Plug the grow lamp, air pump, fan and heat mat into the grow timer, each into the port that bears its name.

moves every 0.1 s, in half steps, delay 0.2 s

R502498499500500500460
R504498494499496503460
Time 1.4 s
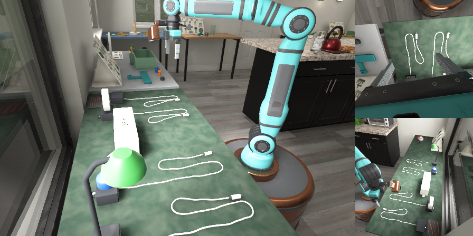C528 R496562531500600500543500410110

R506498487499488503460
R515498466498474505460
R521502440495462509464
R531504410494450511500
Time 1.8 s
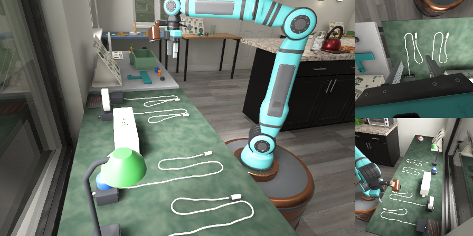C528 R497563529499600499550500413039

R539506388489444511500
R542510374489442511500
R546512366487442510500
R547514363488444507500
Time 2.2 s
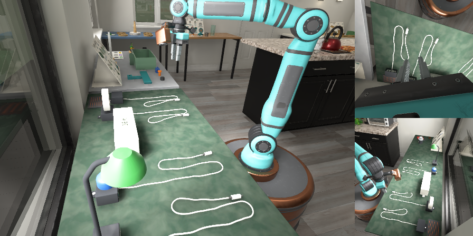C528 R503564510493600493576500435023

R547516363485446506500
R548518365485446506500
R548518365484448504500
R548520365486448501500
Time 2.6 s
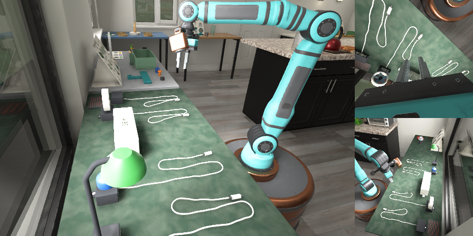C528 R511568484493598483594501466023

R545520364486448501500
R545524364485448500500
R548524365485450500500
R548526365484450498500
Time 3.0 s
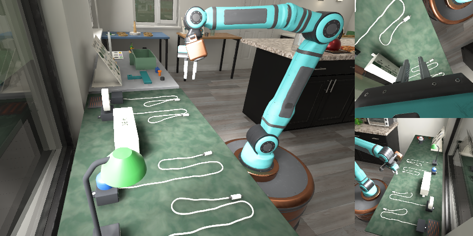C528 R519572459499597474600501500023

R546526366486450497500
R547528368485450495500
R545530368487448494500
R545532368486448493500
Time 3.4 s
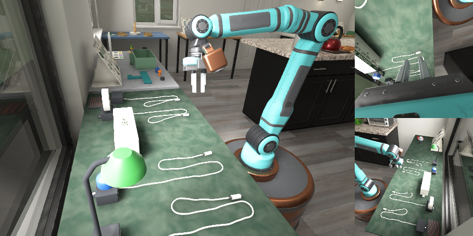C528 R528577434510594468595500531023

R545534368486448493500
R545538370486448491500
R544538373487446490500
R543540375489444487500
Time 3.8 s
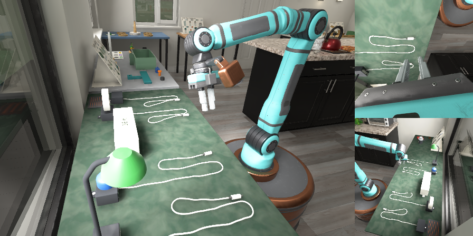C528 R536584410525591467579500561023

R541544376490442487500
R540548379490440487500
R539550381492438484500
R537556386492436484500
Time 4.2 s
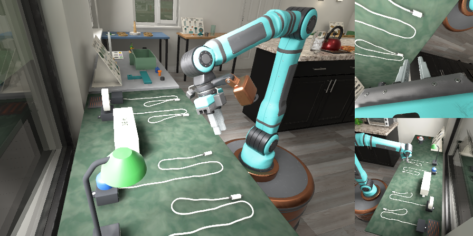C528 R543592387543587475551500586023

R535562394495432481500
R532566406496430480500
R526568423499432481500
R517562446500442485500
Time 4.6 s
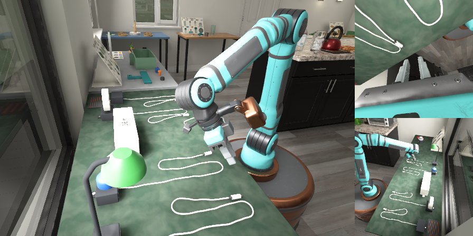C528 R550604367559580494510500599023

R511554468499456487500
R506538487499474492500
R503522497500488496500
R503508501
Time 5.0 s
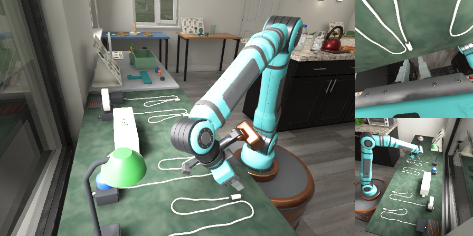C528 R552615359565575513479500598023

hold
hold
hold
hold
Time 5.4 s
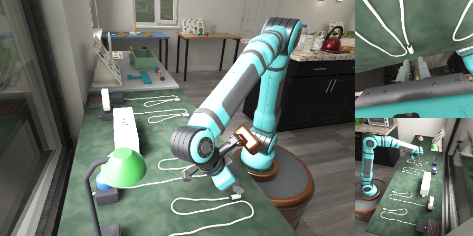C528 R552616359565575515478500598023

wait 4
R501496504
R501494504
hold
hold
hold
R499498503
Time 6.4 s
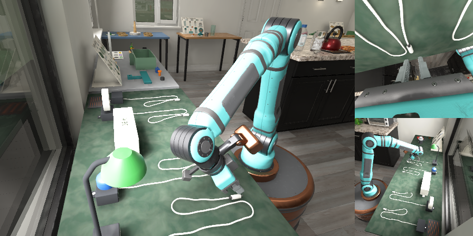C528 R552616359565575515478500598023

R499502503
R499508503
R499512503
R498512501499500503500
R498510501
R501510502
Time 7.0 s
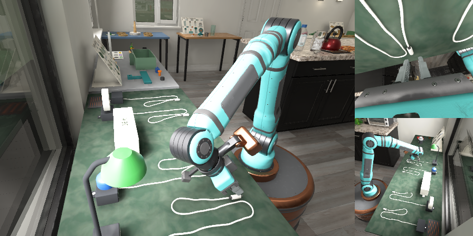C528 R552618359565575515478500598023

R501510502
R501510502
R499510503
R499510503
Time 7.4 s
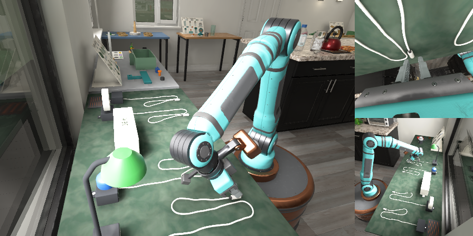C528 R552620359564575514478500598023

R501510502
R501510502
R501510502
R501510502
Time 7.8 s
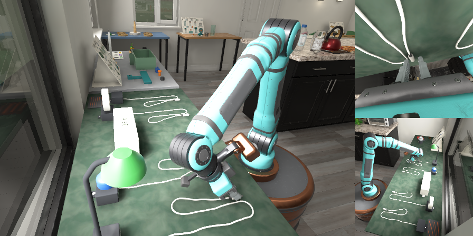C528 R552623359564576514478500598023

R501510502
R501496502
hold
hold
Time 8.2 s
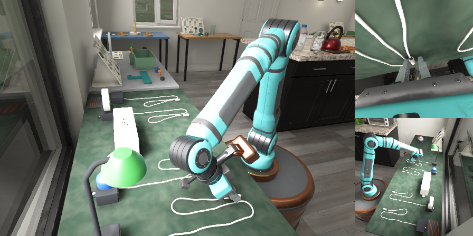C528 R552624359564575514478500598023

hold
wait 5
R501496504500500500476
hold
hold
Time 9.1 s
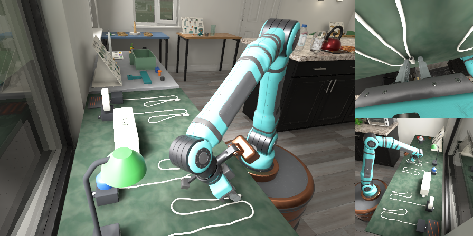C528 R552624359564576514478500598023

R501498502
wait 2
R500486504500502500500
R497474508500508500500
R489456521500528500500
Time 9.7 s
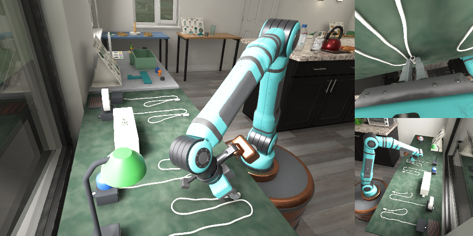C528 R552624359564575514478500598012

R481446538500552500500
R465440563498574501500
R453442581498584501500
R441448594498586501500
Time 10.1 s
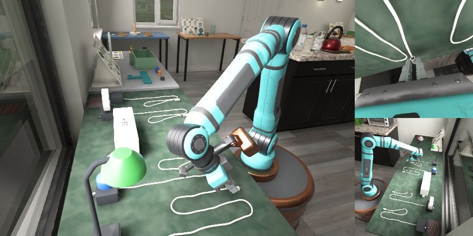C528 R549616363566575500500499600013

R436456600500586500500
R432466604500584500500
R427472609501582502500
R423478610501582502500
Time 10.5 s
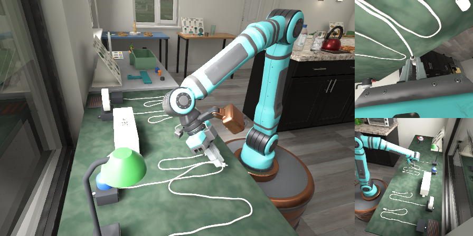C528 R538607381556575465553500585011

R421484611501584502500
R417490610501586502500
R412496608501588504500
R408502605503592503500
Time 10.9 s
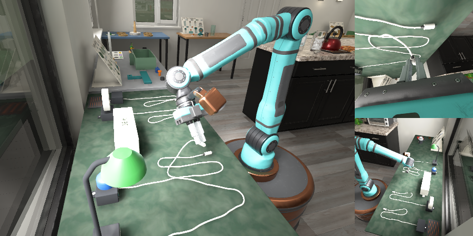C528 R523604401531575441589499545011

R407508601503596503500
R404514594503600501500
R406518584501602504500
R413522569501596504500
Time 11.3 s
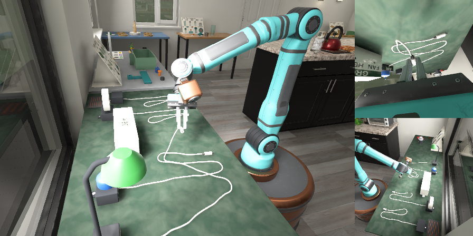C528 R506604420493575435599499487011

R424520554503588503500
R437520536503576503500
R449518522503564503500
R460516514501552504500
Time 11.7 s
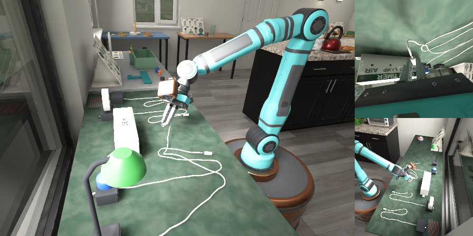C528 R490609433457576451574498433011

R466512507501544502500
R471510503501538502500
R472508500503534501500
R476506499501530502500
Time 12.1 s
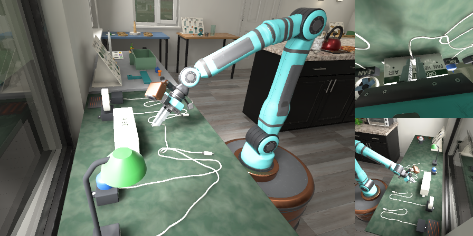C528 R483612436443576468548499412011

R478506498501526502500
R477504496501518502500
R474504495500512500500
R479502495
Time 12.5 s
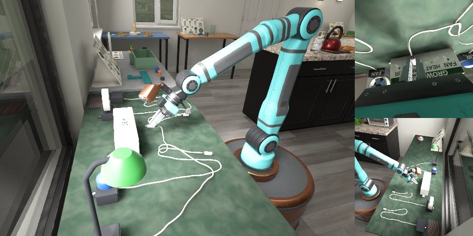C528 R478614435438575480531500405011

R486500497
hold
hold
hold
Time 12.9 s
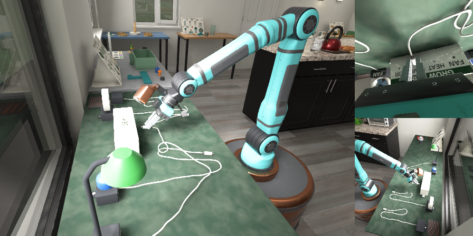C528 R474614435437576482527500404011

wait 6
R502498499
hold
hold
hold
R500498500503500497500
R497498499504500488500
R495498498505500481500
R493498498506500478500
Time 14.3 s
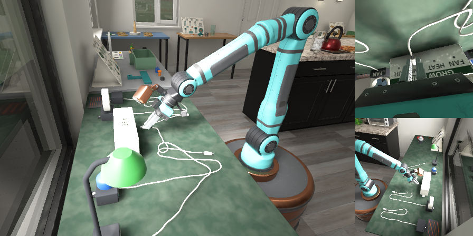C528 R474614434439578483527500404011

R493498498505500481500
R493496498506500483500
R492496497503500486500
R492498497504500490500
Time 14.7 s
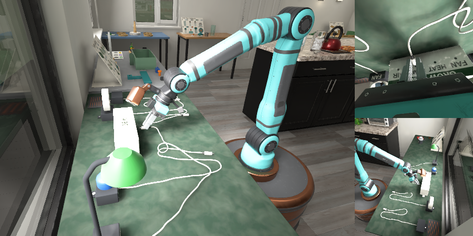C528 R472614434450585486527500404011

R490498497502500493500
R490498497
R488498498
R490498496
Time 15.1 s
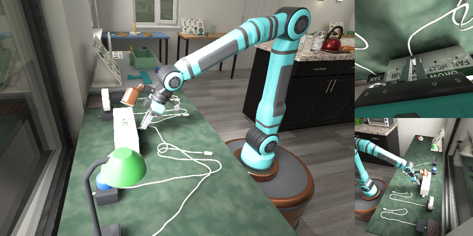C528 R470614433455588487527500404011

R490498496
R490498497
R490496497
R490496497
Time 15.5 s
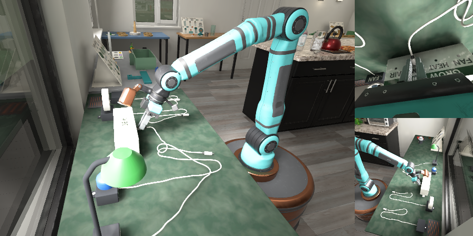C528 R468615433455588487527500404011

R490496496
R488498496
R488498496
R488498496
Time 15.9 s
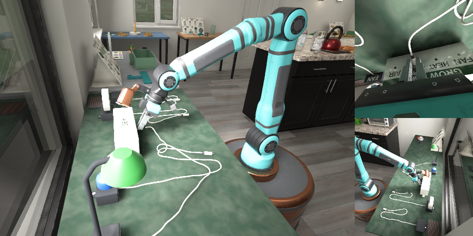C528 R467614432456589488527500404011

R495498498
R499498498
R500498500
hold
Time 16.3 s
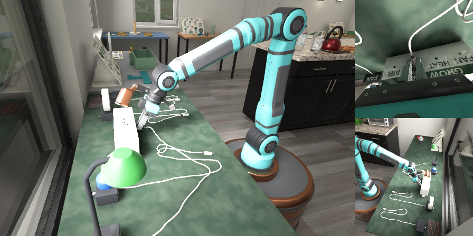C528 R466614432456589487527500404011

hold
R503498501500500500500
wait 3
R502498499500500500512
hold
hold
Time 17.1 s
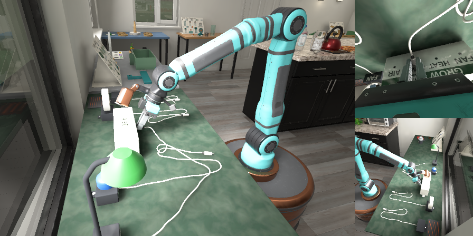C528 R466615432455588487528500404011

hold
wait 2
R507490502500498500500
R514482503501494502500
R525474503499482503500
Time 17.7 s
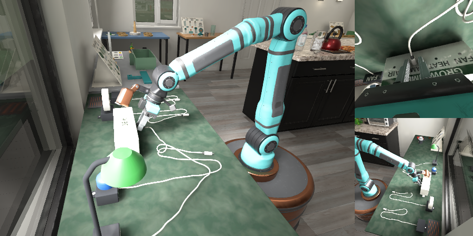C528 R467614432455589487528500404023

R530472501499470503500
R538470498499456503500
R545474493499446503500
R550474491497438503500
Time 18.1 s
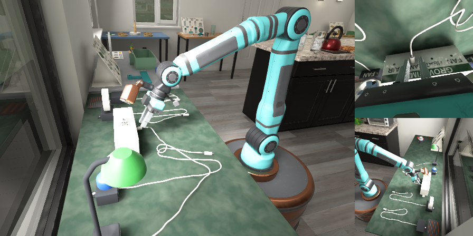C528 R472610432457588479544500410023

R556476489497434503500
R561478485496430501500
R567480480496424501500
R574484475494416502500
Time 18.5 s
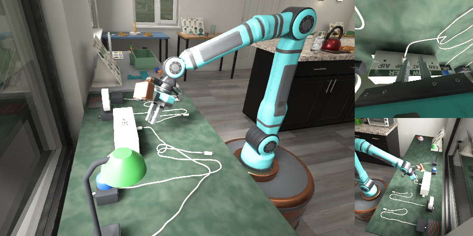C528 R482606430467587462577501436023

R583488471494410500500
R591492468493402498500
R597498464493396498500
R604504459492388497500
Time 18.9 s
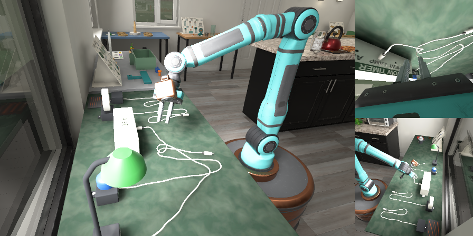C528 R496603425492585448599501487023

R608508457493382494500
R607514455495376493500
R605522456494370491500
R600530458496366491500
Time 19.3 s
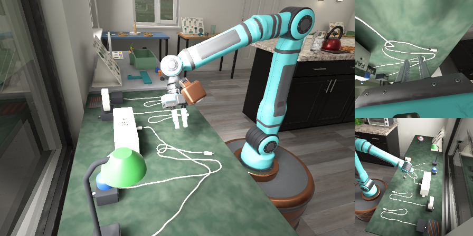C528 R515605417531583453582502558023

R591534464497364488500
R574536471500370489500
R556536478503380490500
R538532487503404492500
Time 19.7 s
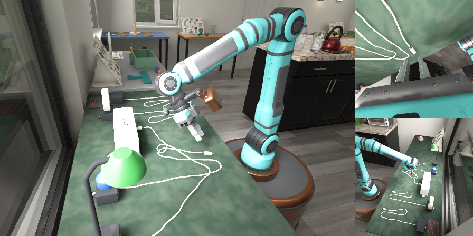C528 R532611410560580493510502599023

R523528493504428494500
R510518498503460497500
R504512500
R501506502500496500500
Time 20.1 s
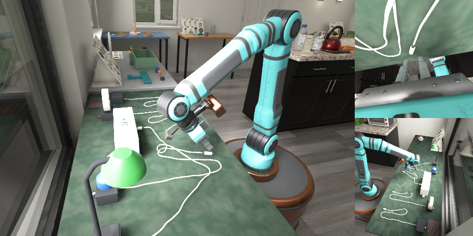C528 R537617408558577524461501592023

hold
hold
hold
hold
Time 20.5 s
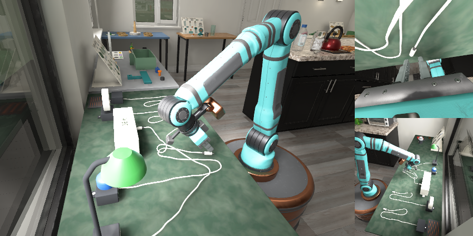C528 R537618408558577526459501591023

R503498501500506500500
R503498501500512500500
R501498502500522500500
R501500502500530500500
R501500502500538500500
R501500502500540500500
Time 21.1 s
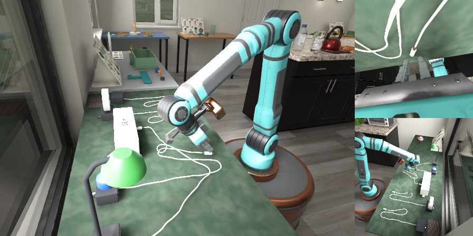C528 R537618408560577520468500595023

R501498502500540500500
R501500502500536500500
R503504501500528500500
R501510502500520500500
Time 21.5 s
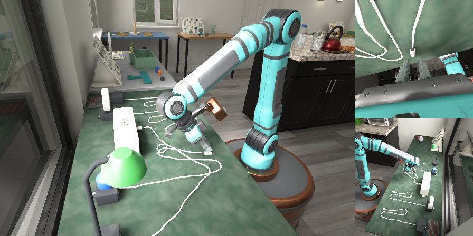C528 R537618408563577505493500600023

R503516501500512500500
R501522502
R503522501
R500518500
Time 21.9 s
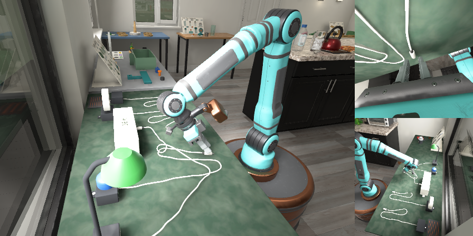C528 R537621408564577497505500600023

R500510500
R501504502
hold
hold
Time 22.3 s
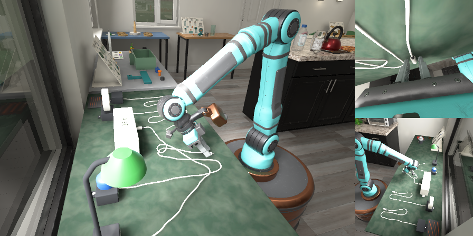C528 R537624408564577497505500600023

hold
R500498500501500502476
hold
R503498501
hold
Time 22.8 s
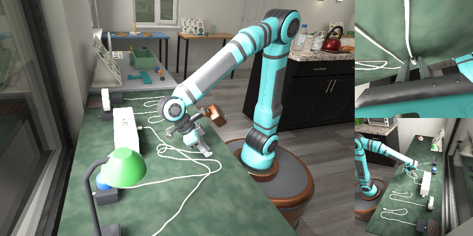C528 R537625408563577497505499600012

hold
hold
R499486503500502500500
R498472505500508500500
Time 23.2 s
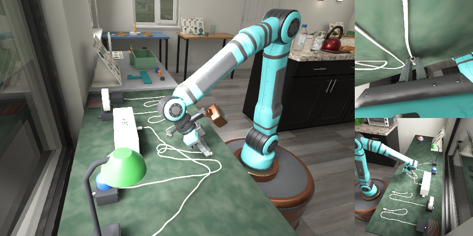C528 R537625408563578497505499600011

R489454515500530500500
R478440526498556501500
R458434547498582501500
R441434564498600501500
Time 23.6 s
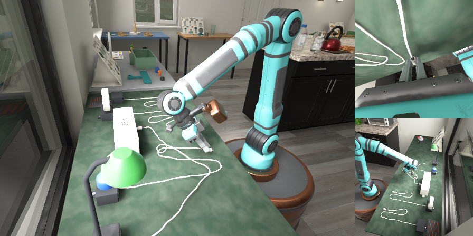C528 R535618410562578486523499597011

R425442577498608501500
R415452583499608503500
R405468587501610502500
R399478587501612502500
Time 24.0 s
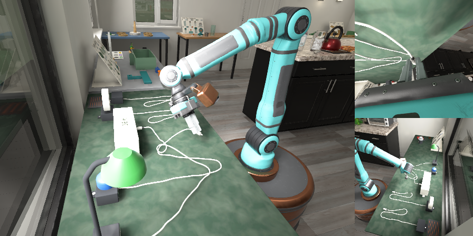C528 R522607423540577451578500563011

R396490584501614504500
R393500579501614504500
R394512570501614504500
R397520560501612504500
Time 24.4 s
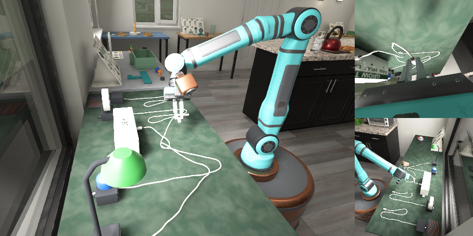C528 R503604439498577437600499496011

R408524545501602504500
R421524533503592503500
R433524520503580503500
R444522511503568503500
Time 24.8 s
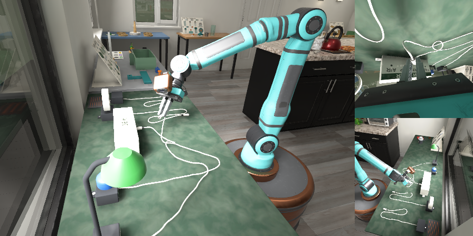C528 R485609448460578452576499435011

R454518503501556504500
R461516500501548504500
R468512495501540502500
R472508494501532502500
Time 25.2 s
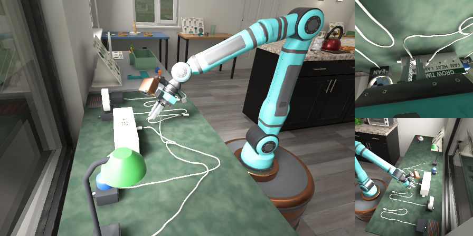C528 R475613450444578472545500411011

R472506494501522502500
R472506494501512502500
R478504494
R485500495500502500500
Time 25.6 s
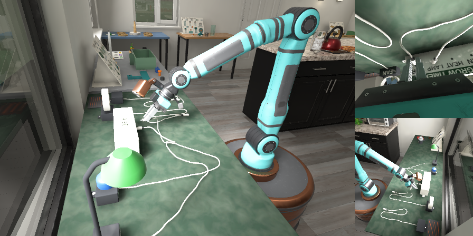C528 R470615449440578481530500404011

hold
hold
hold
hold
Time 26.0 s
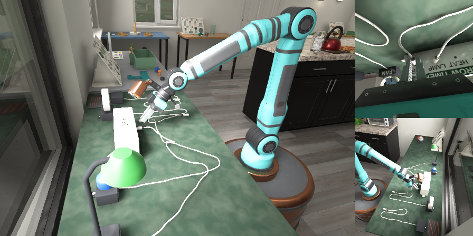C528 R468615448440578482529500404011

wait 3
R500498500
R496496500
R493496498
R490496497
R490498497
R490498496
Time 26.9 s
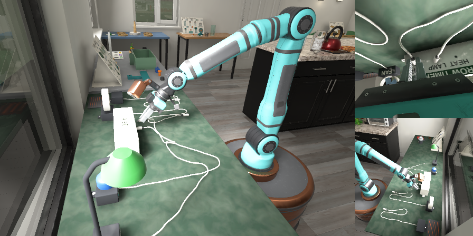C528 R466615448440578482529500404011

R490498496
R490496496
R490496497
R490498497
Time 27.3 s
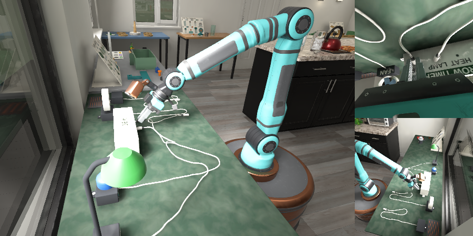C528 R464615447440578482529500404011

R490498496500500500500
R490498496
R487498494
R485498495
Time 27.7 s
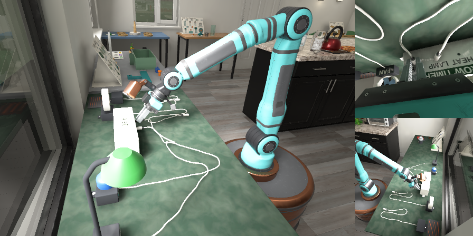C528 R463615447440578482529500404011

R484498493
hold
R494498496
R497498497
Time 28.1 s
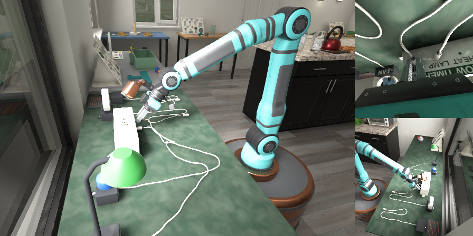C528 R462615447441579483528500404011

hold
hold
R502498499500500500500
hold
hold
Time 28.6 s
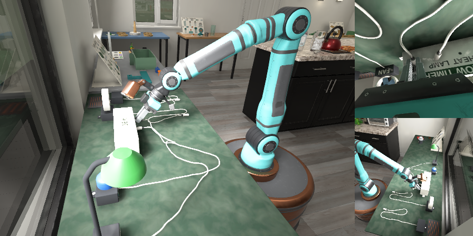C528 R462615447441578483528500404011

hold
R503496501
hold
hold
hold
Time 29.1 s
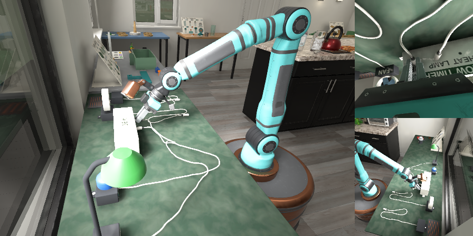C528 R462615447441579483528500404011

R502496499500500500513
hold
hold
R503498501
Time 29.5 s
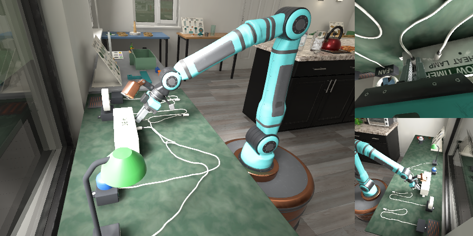C528 R462615447441579483529500404024

hold
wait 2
R504490500501502502500
R510484503499504503500
R515478505499510503500
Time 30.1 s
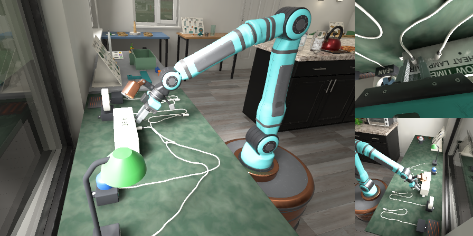C528 R462615447440578483528500404024

R518478508500520500500
R523480510500530500500
R527480513500538500500
R533478519500544500500
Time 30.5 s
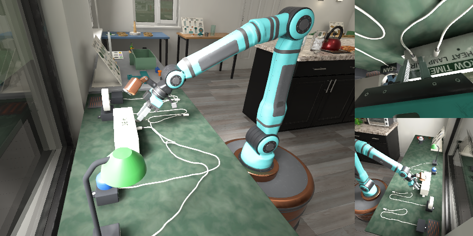C528 R465611448438578489517500401024

R534476521501548502500
R538476526501556502500
R544478530501564502500
R554480539500576500500
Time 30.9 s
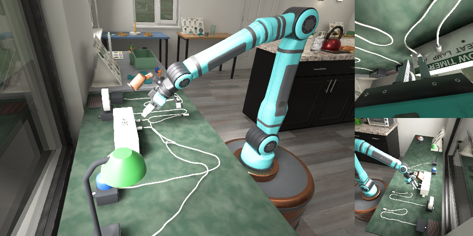C528 R471607452438578508487500401024

R563482544502586499500
R572486551502598499500
R580492556502608499500
R587498562502618499500
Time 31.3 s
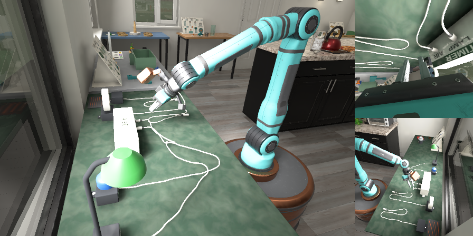C528 R482604460450578538438499421024

R592506565501624497500
R594514564501630497500
R593522562500636496500
R587530558500640496500
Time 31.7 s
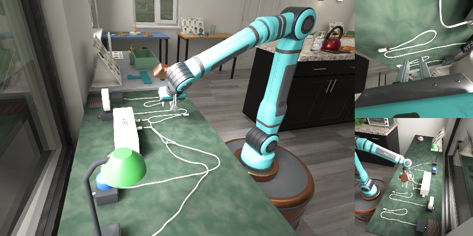C528 R498605471490578562401498487024

R578534551500640496500
R566538541500632496500
R550538530498620494500
R533534517499598496500
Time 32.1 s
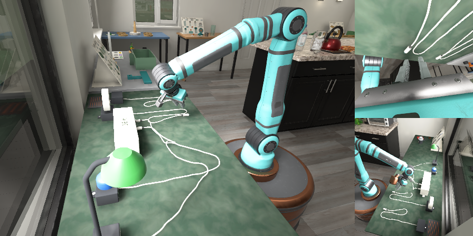C528 R513611481541578547427498568024

R520528507499572496500
R512520502499542496500
R506514500
hold
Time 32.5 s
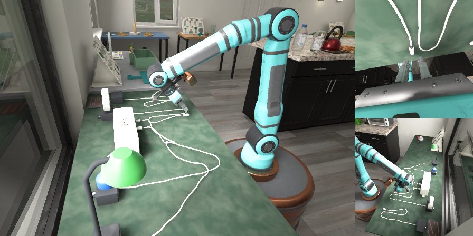C528 R517617483560577520469499595024

hold
hold
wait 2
R504506499499500503500
R506514498500500504500
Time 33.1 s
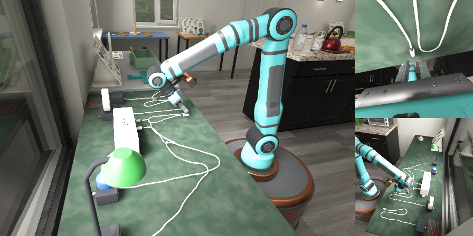C528 R517618483561577519471500596024

R507522497
R506524498
R504522499
R502516499
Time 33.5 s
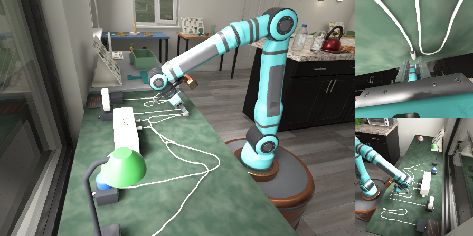C528 R518622483559578519471500596024

R502510499
hold
hold
hold
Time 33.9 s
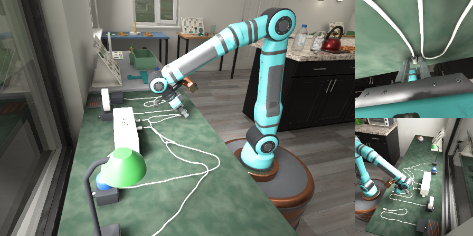C528 R518625483559578518471500596024

R502498499500500500476
hold
hold
hold
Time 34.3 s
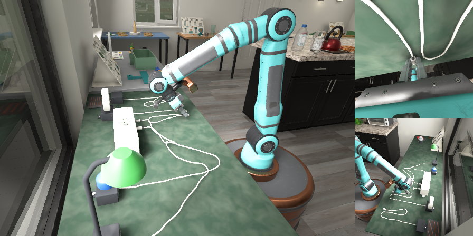C528 R518625483560578518471500596011

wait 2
R502488499500498500500
R502474495500492500500
R500456483498468501500
R498444467500440500500
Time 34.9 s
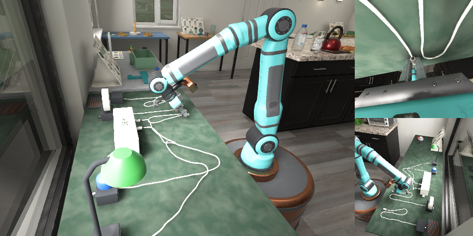C528 R518623483559578520469500595011

R494436440501414502500
R489436418501398502500
R484444399500392500500
R478454390500392500500
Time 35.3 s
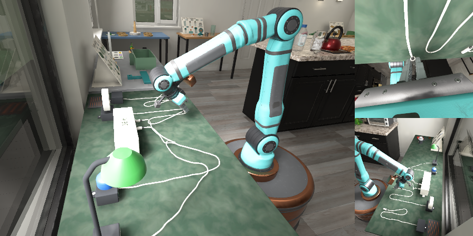C528 R516612473543578545428500569011

R473466384500394500500
R470474381498392501500
R467484378498390501500
R461494375498388501500
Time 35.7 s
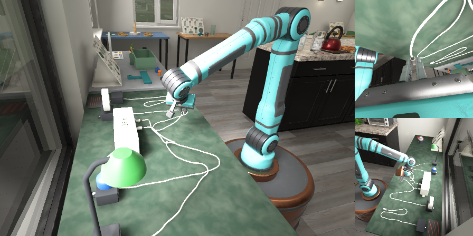C528 R511605452505578563400501506011

R456504378496384501500
R449512382496382501500
R447518392496382501500
R445524404496384501500
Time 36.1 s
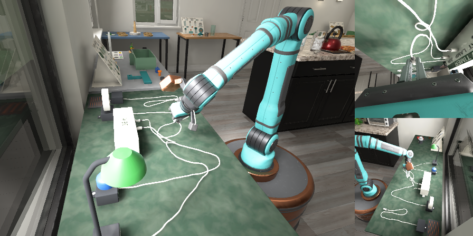C528 R503605429462578550422502437011

R447528420496390500500
R449528436496400500500
R453524452494414500500
R456520466494426502500
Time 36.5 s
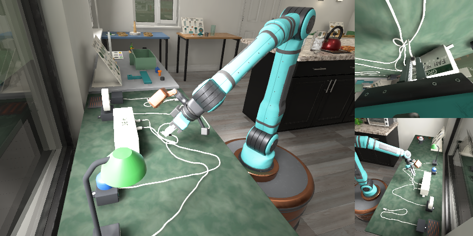C528 R493610412440579513482502402011

R463516476496440501500
R468514485496454501500
R468510489498470501500
R469506493498484501500
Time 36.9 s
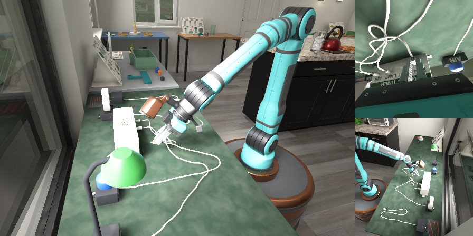C528 R486614406440579487523501403011

R476502494
R486500497
hold
hold
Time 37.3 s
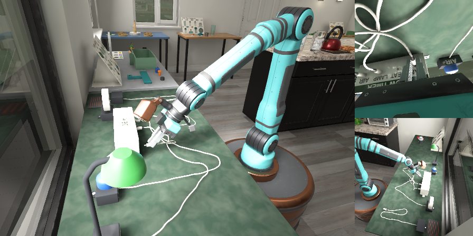C528 R481615405441579482530501405011

R501498502
R501498502500498500500
hold
hold
hold
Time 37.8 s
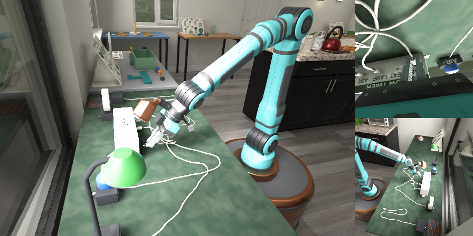C528 R481615405441579481531501405011

hold
R497496499
R493494498497500499500
R491494499497498499500
R489496500
R490498497
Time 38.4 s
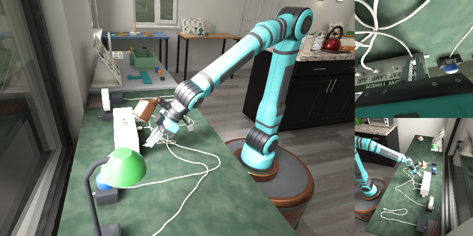C528 R480615405441579481531500405011

R490498496
R490498496
R490498497
R490498497
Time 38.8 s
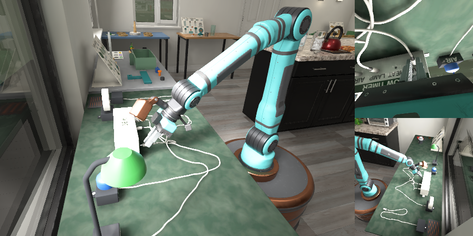C528 R478615404442579480532499405011

R490496497
R490496496
R488496496
R487496494
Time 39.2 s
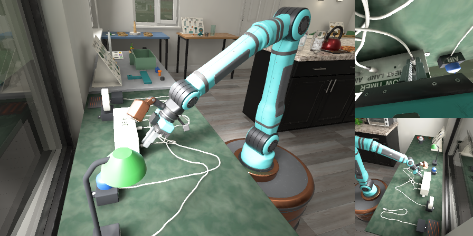C528 R476615404442579481531500405011

R485496495
hold
hold
R497496497
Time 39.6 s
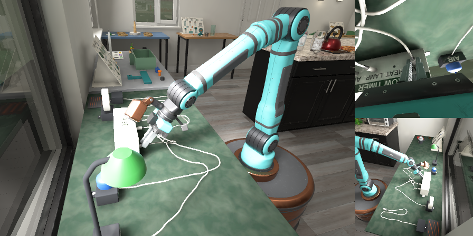C528 R475615404442580481531500405011

R499496498
hold
hold
R503498501500500500500
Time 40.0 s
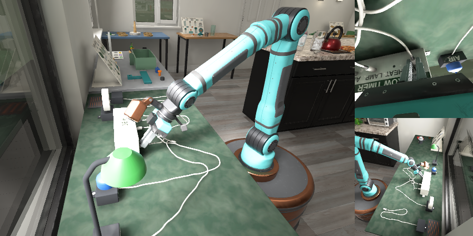C528 R475615404442579481531500405011

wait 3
R500498500500500500513
hold
hold
R503496501
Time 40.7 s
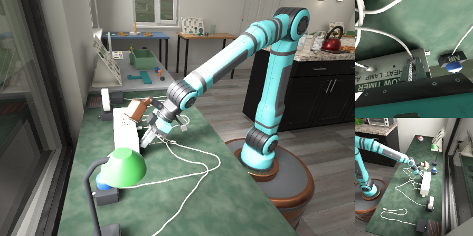C528 R474615403442579481531500405024

hold
hold
hold
R506490504
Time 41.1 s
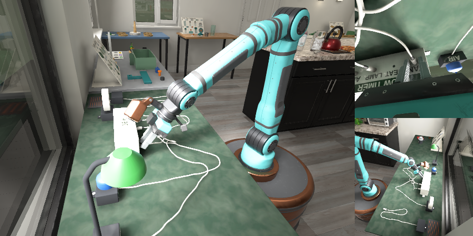C528 R475615403442579481531500405024

R511484506498502501500
R518478512499512503500
R521476520499526503500
R524472534500542500500
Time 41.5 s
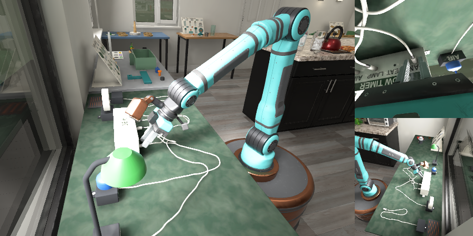C528 R476613404441579482529499404024

R529470551500554500500
R532470571501566502500
R535470587501574502500
R536474606503580501500
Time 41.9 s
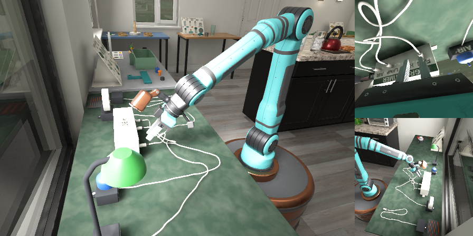C528 R481608413438579501497499400024

R537480621503584501500
R537484632503586501500
R535488637502586499500
R534492641504584499500
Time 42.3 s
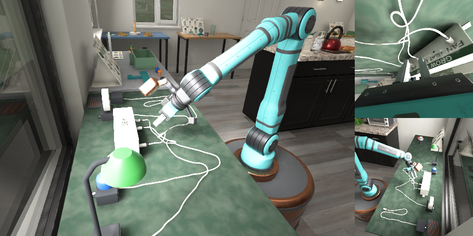C528 R488604434446578532447498415024

R533496642504582499500
R531500643504582499500
R531502643504580499500
R528506642504580499500
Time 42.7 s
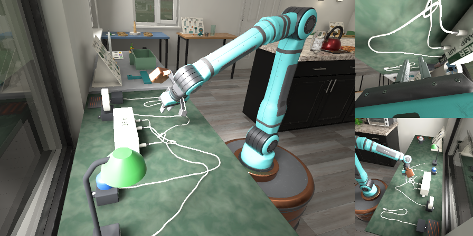C528 R494604460470578555412499453024

R528508642504580499500
R527510638504580499500
R527512638503582497500
R525516634503584497500
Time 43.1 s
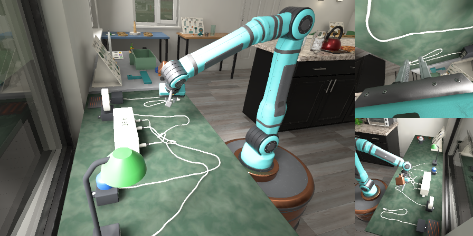C528 R498605486501578563400499502024

R524520630501586497500
R524524626502590499500
R522526620502594499500
R519530607503596497500
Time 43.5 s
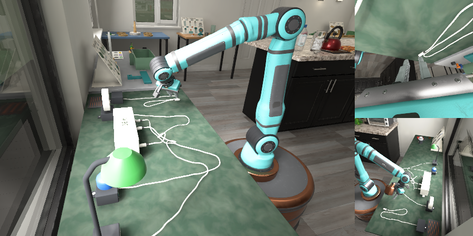C528 R503609510534578553416500554024

R516532588500594496500
R512528562501580497500
R507524538501562497500
R505516517501536497500
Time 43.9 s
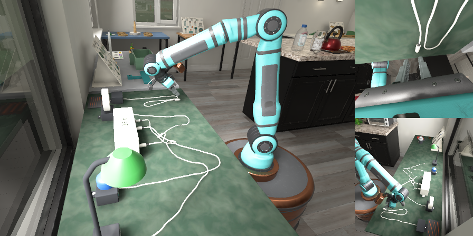C528 R505615527559577525461500592024

R503512507
R503504501
hold
hold
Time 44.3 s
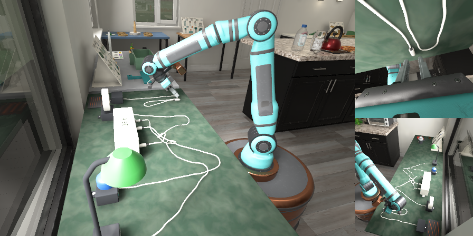C528 R506618529563576516476500597024

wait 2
R504500499
R503504497501500502500
R505508496
R504508494499500503500
R505510496
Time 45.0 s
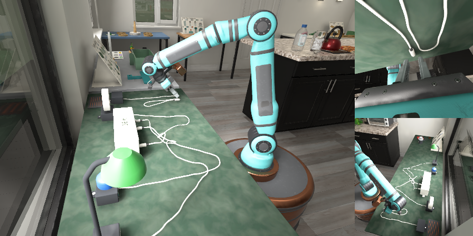C528 R506619529563576516476500597024

R505510496
R503510497
R503508497
R501508497
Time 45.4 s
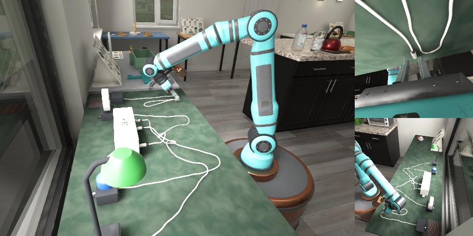C528 R506621529562577516476500597024

R502508499
R502508499
R502508499
R502510499
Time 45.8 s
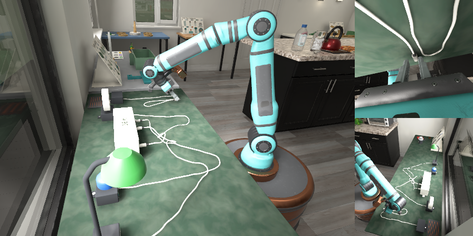C528 R506623528562577516476500597024

R502510499
hold
R502498499
hold
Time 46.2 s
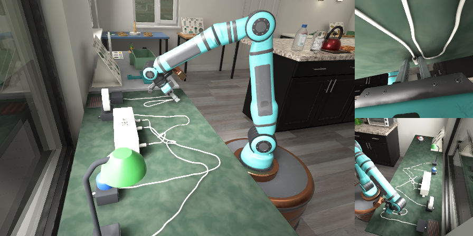C528 R506625528562577516476500597024

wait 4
R502498499501500502476
hold
hold
R504498500
hold
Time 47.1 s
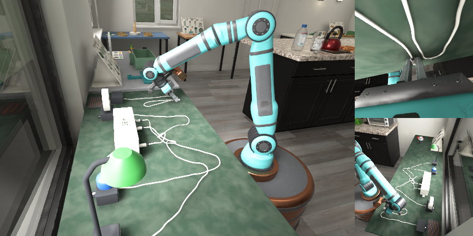C528 R506625528562577516476500597011

hold
R502498499
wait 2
R503486497
R503474490500494500500
R501456476500470500500
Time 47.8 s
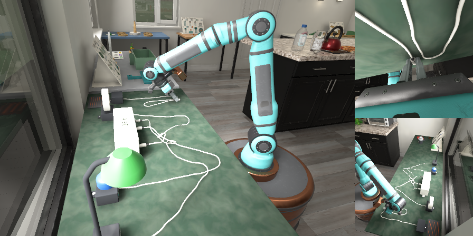C528 R506625528562577516476500597011

R500446457500446500500
R500442429500424500500
R500444408500414500500
R497450389500412500500
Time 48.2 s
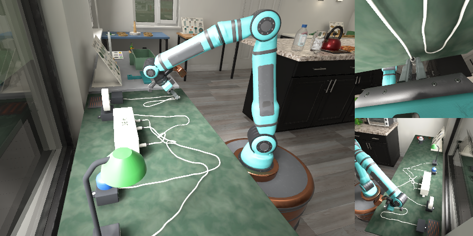C528 R506617523557577529455500589011

R496456381498414501500
R494466376498416501500
R490472371498416501500
R488478367498416501500
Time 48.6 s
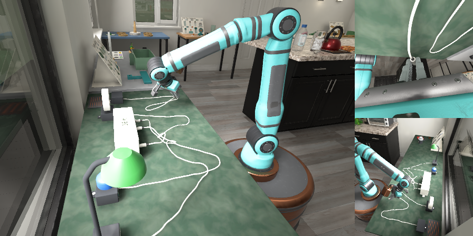C528 R505608502533576555414501551011

R486482366498416501500
R483488365498414501500
R480494362496412501500
R475502361496408501500
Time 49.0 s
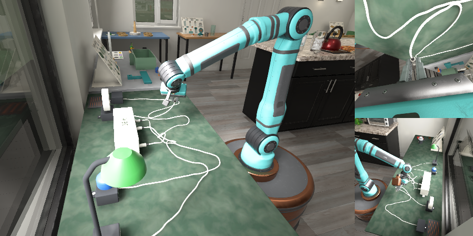C528 R502604478500576565400501498011

R472506363496404501500
R466512365496400501500
R462518371496396500500
R458522383496394500500
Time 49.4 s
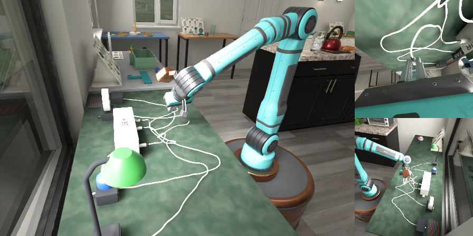C528 R497605452464576553419502442011

R456526399496396501500
R457524418496406501500
R459522439496416501500
R463520456496430500500
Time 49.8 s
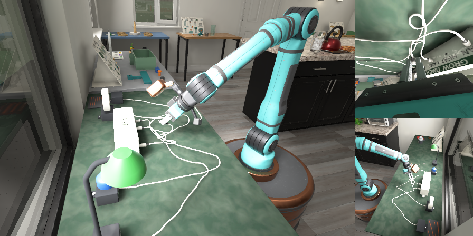C528 R490609431439577520472502404011

R467516470496442500500
R470512478496454500500
R473508485496464501500
R472506489498476501500
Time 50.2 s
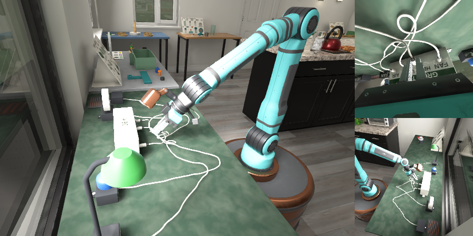C528 R483613422438578491516501401011

R473504491498486501500
R476504494
R486502497
hold
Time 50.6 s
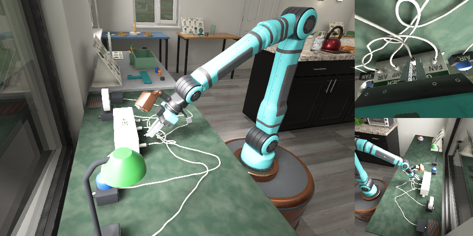C528 R478615420439577481530500405011

R500496500
hold
hold
hold
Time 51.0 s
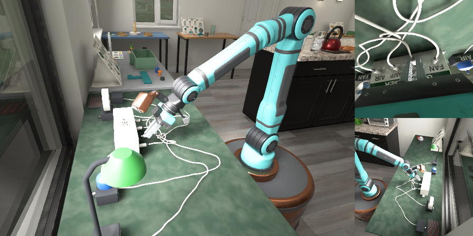C528 R477615419439577481530500405011

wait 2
R498498501502500499500
R496498500502500495500
R491498499
R488498498500502496500
R488498498501502497500
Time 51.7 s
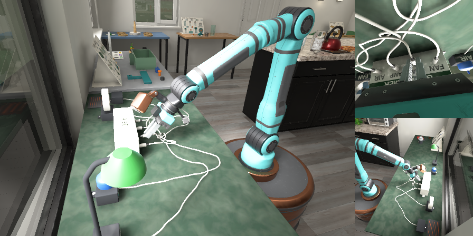C528 R476615419441579481530500405011

R488498498
R490498497
R490496497
R490496497
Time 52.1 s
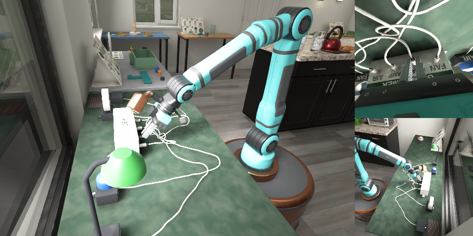C528 R473615419442580482530500404011

R490496497
R488498496
R488498496
R485498495
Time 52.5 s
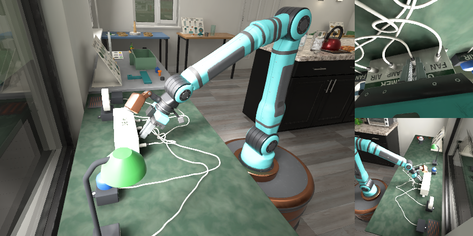C528 R472615418443580483529501404011

R485498495
R485498495
R490498497
hold
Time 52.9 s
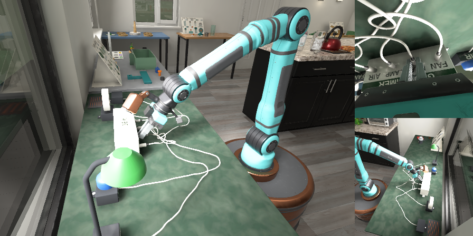C528 R470615418443580483529501404011

R500498500500500500500
R500498500499500503500
hold
hold
hold
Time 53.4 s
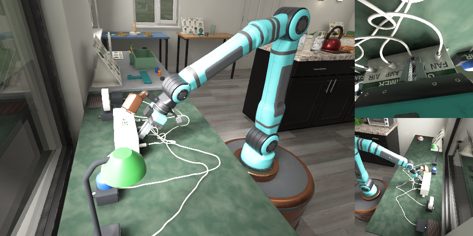C528 R470615418443580483529501404011

hold
R503498501500500500500
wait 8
R503498501500500500529
hold
hold
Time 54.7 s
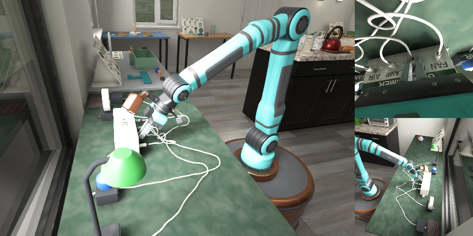C528 R470615418442580483529501404017

hold
R503492501
R510482503498498501500
R522468506
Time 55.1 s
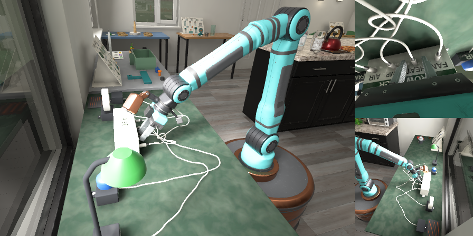C528 R470615418443580483529501404040

R539450512
R552434516
R561420519
R561418519
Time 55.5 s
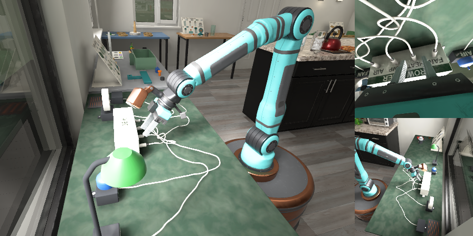C528 R476607420442580482530500405040

R559424518
R547438516
R534456510
R520472507
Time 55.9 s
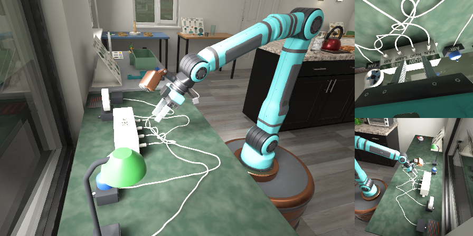C528 R487594423442580482530500405040

hold
hold
hold
hold
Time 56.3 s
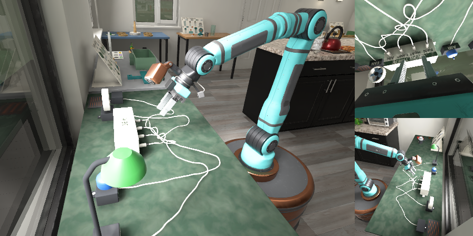C528 R489590424442580482530500405040

hold
hold
hold
hold
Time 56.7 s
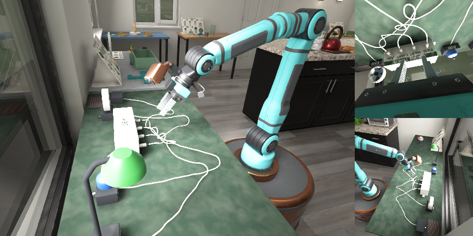C528 R489590424442580482530500405040

hold
hold
hold
hold
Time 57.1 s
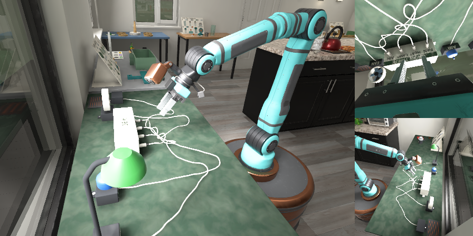C528 R489590424442580482530500405040

done
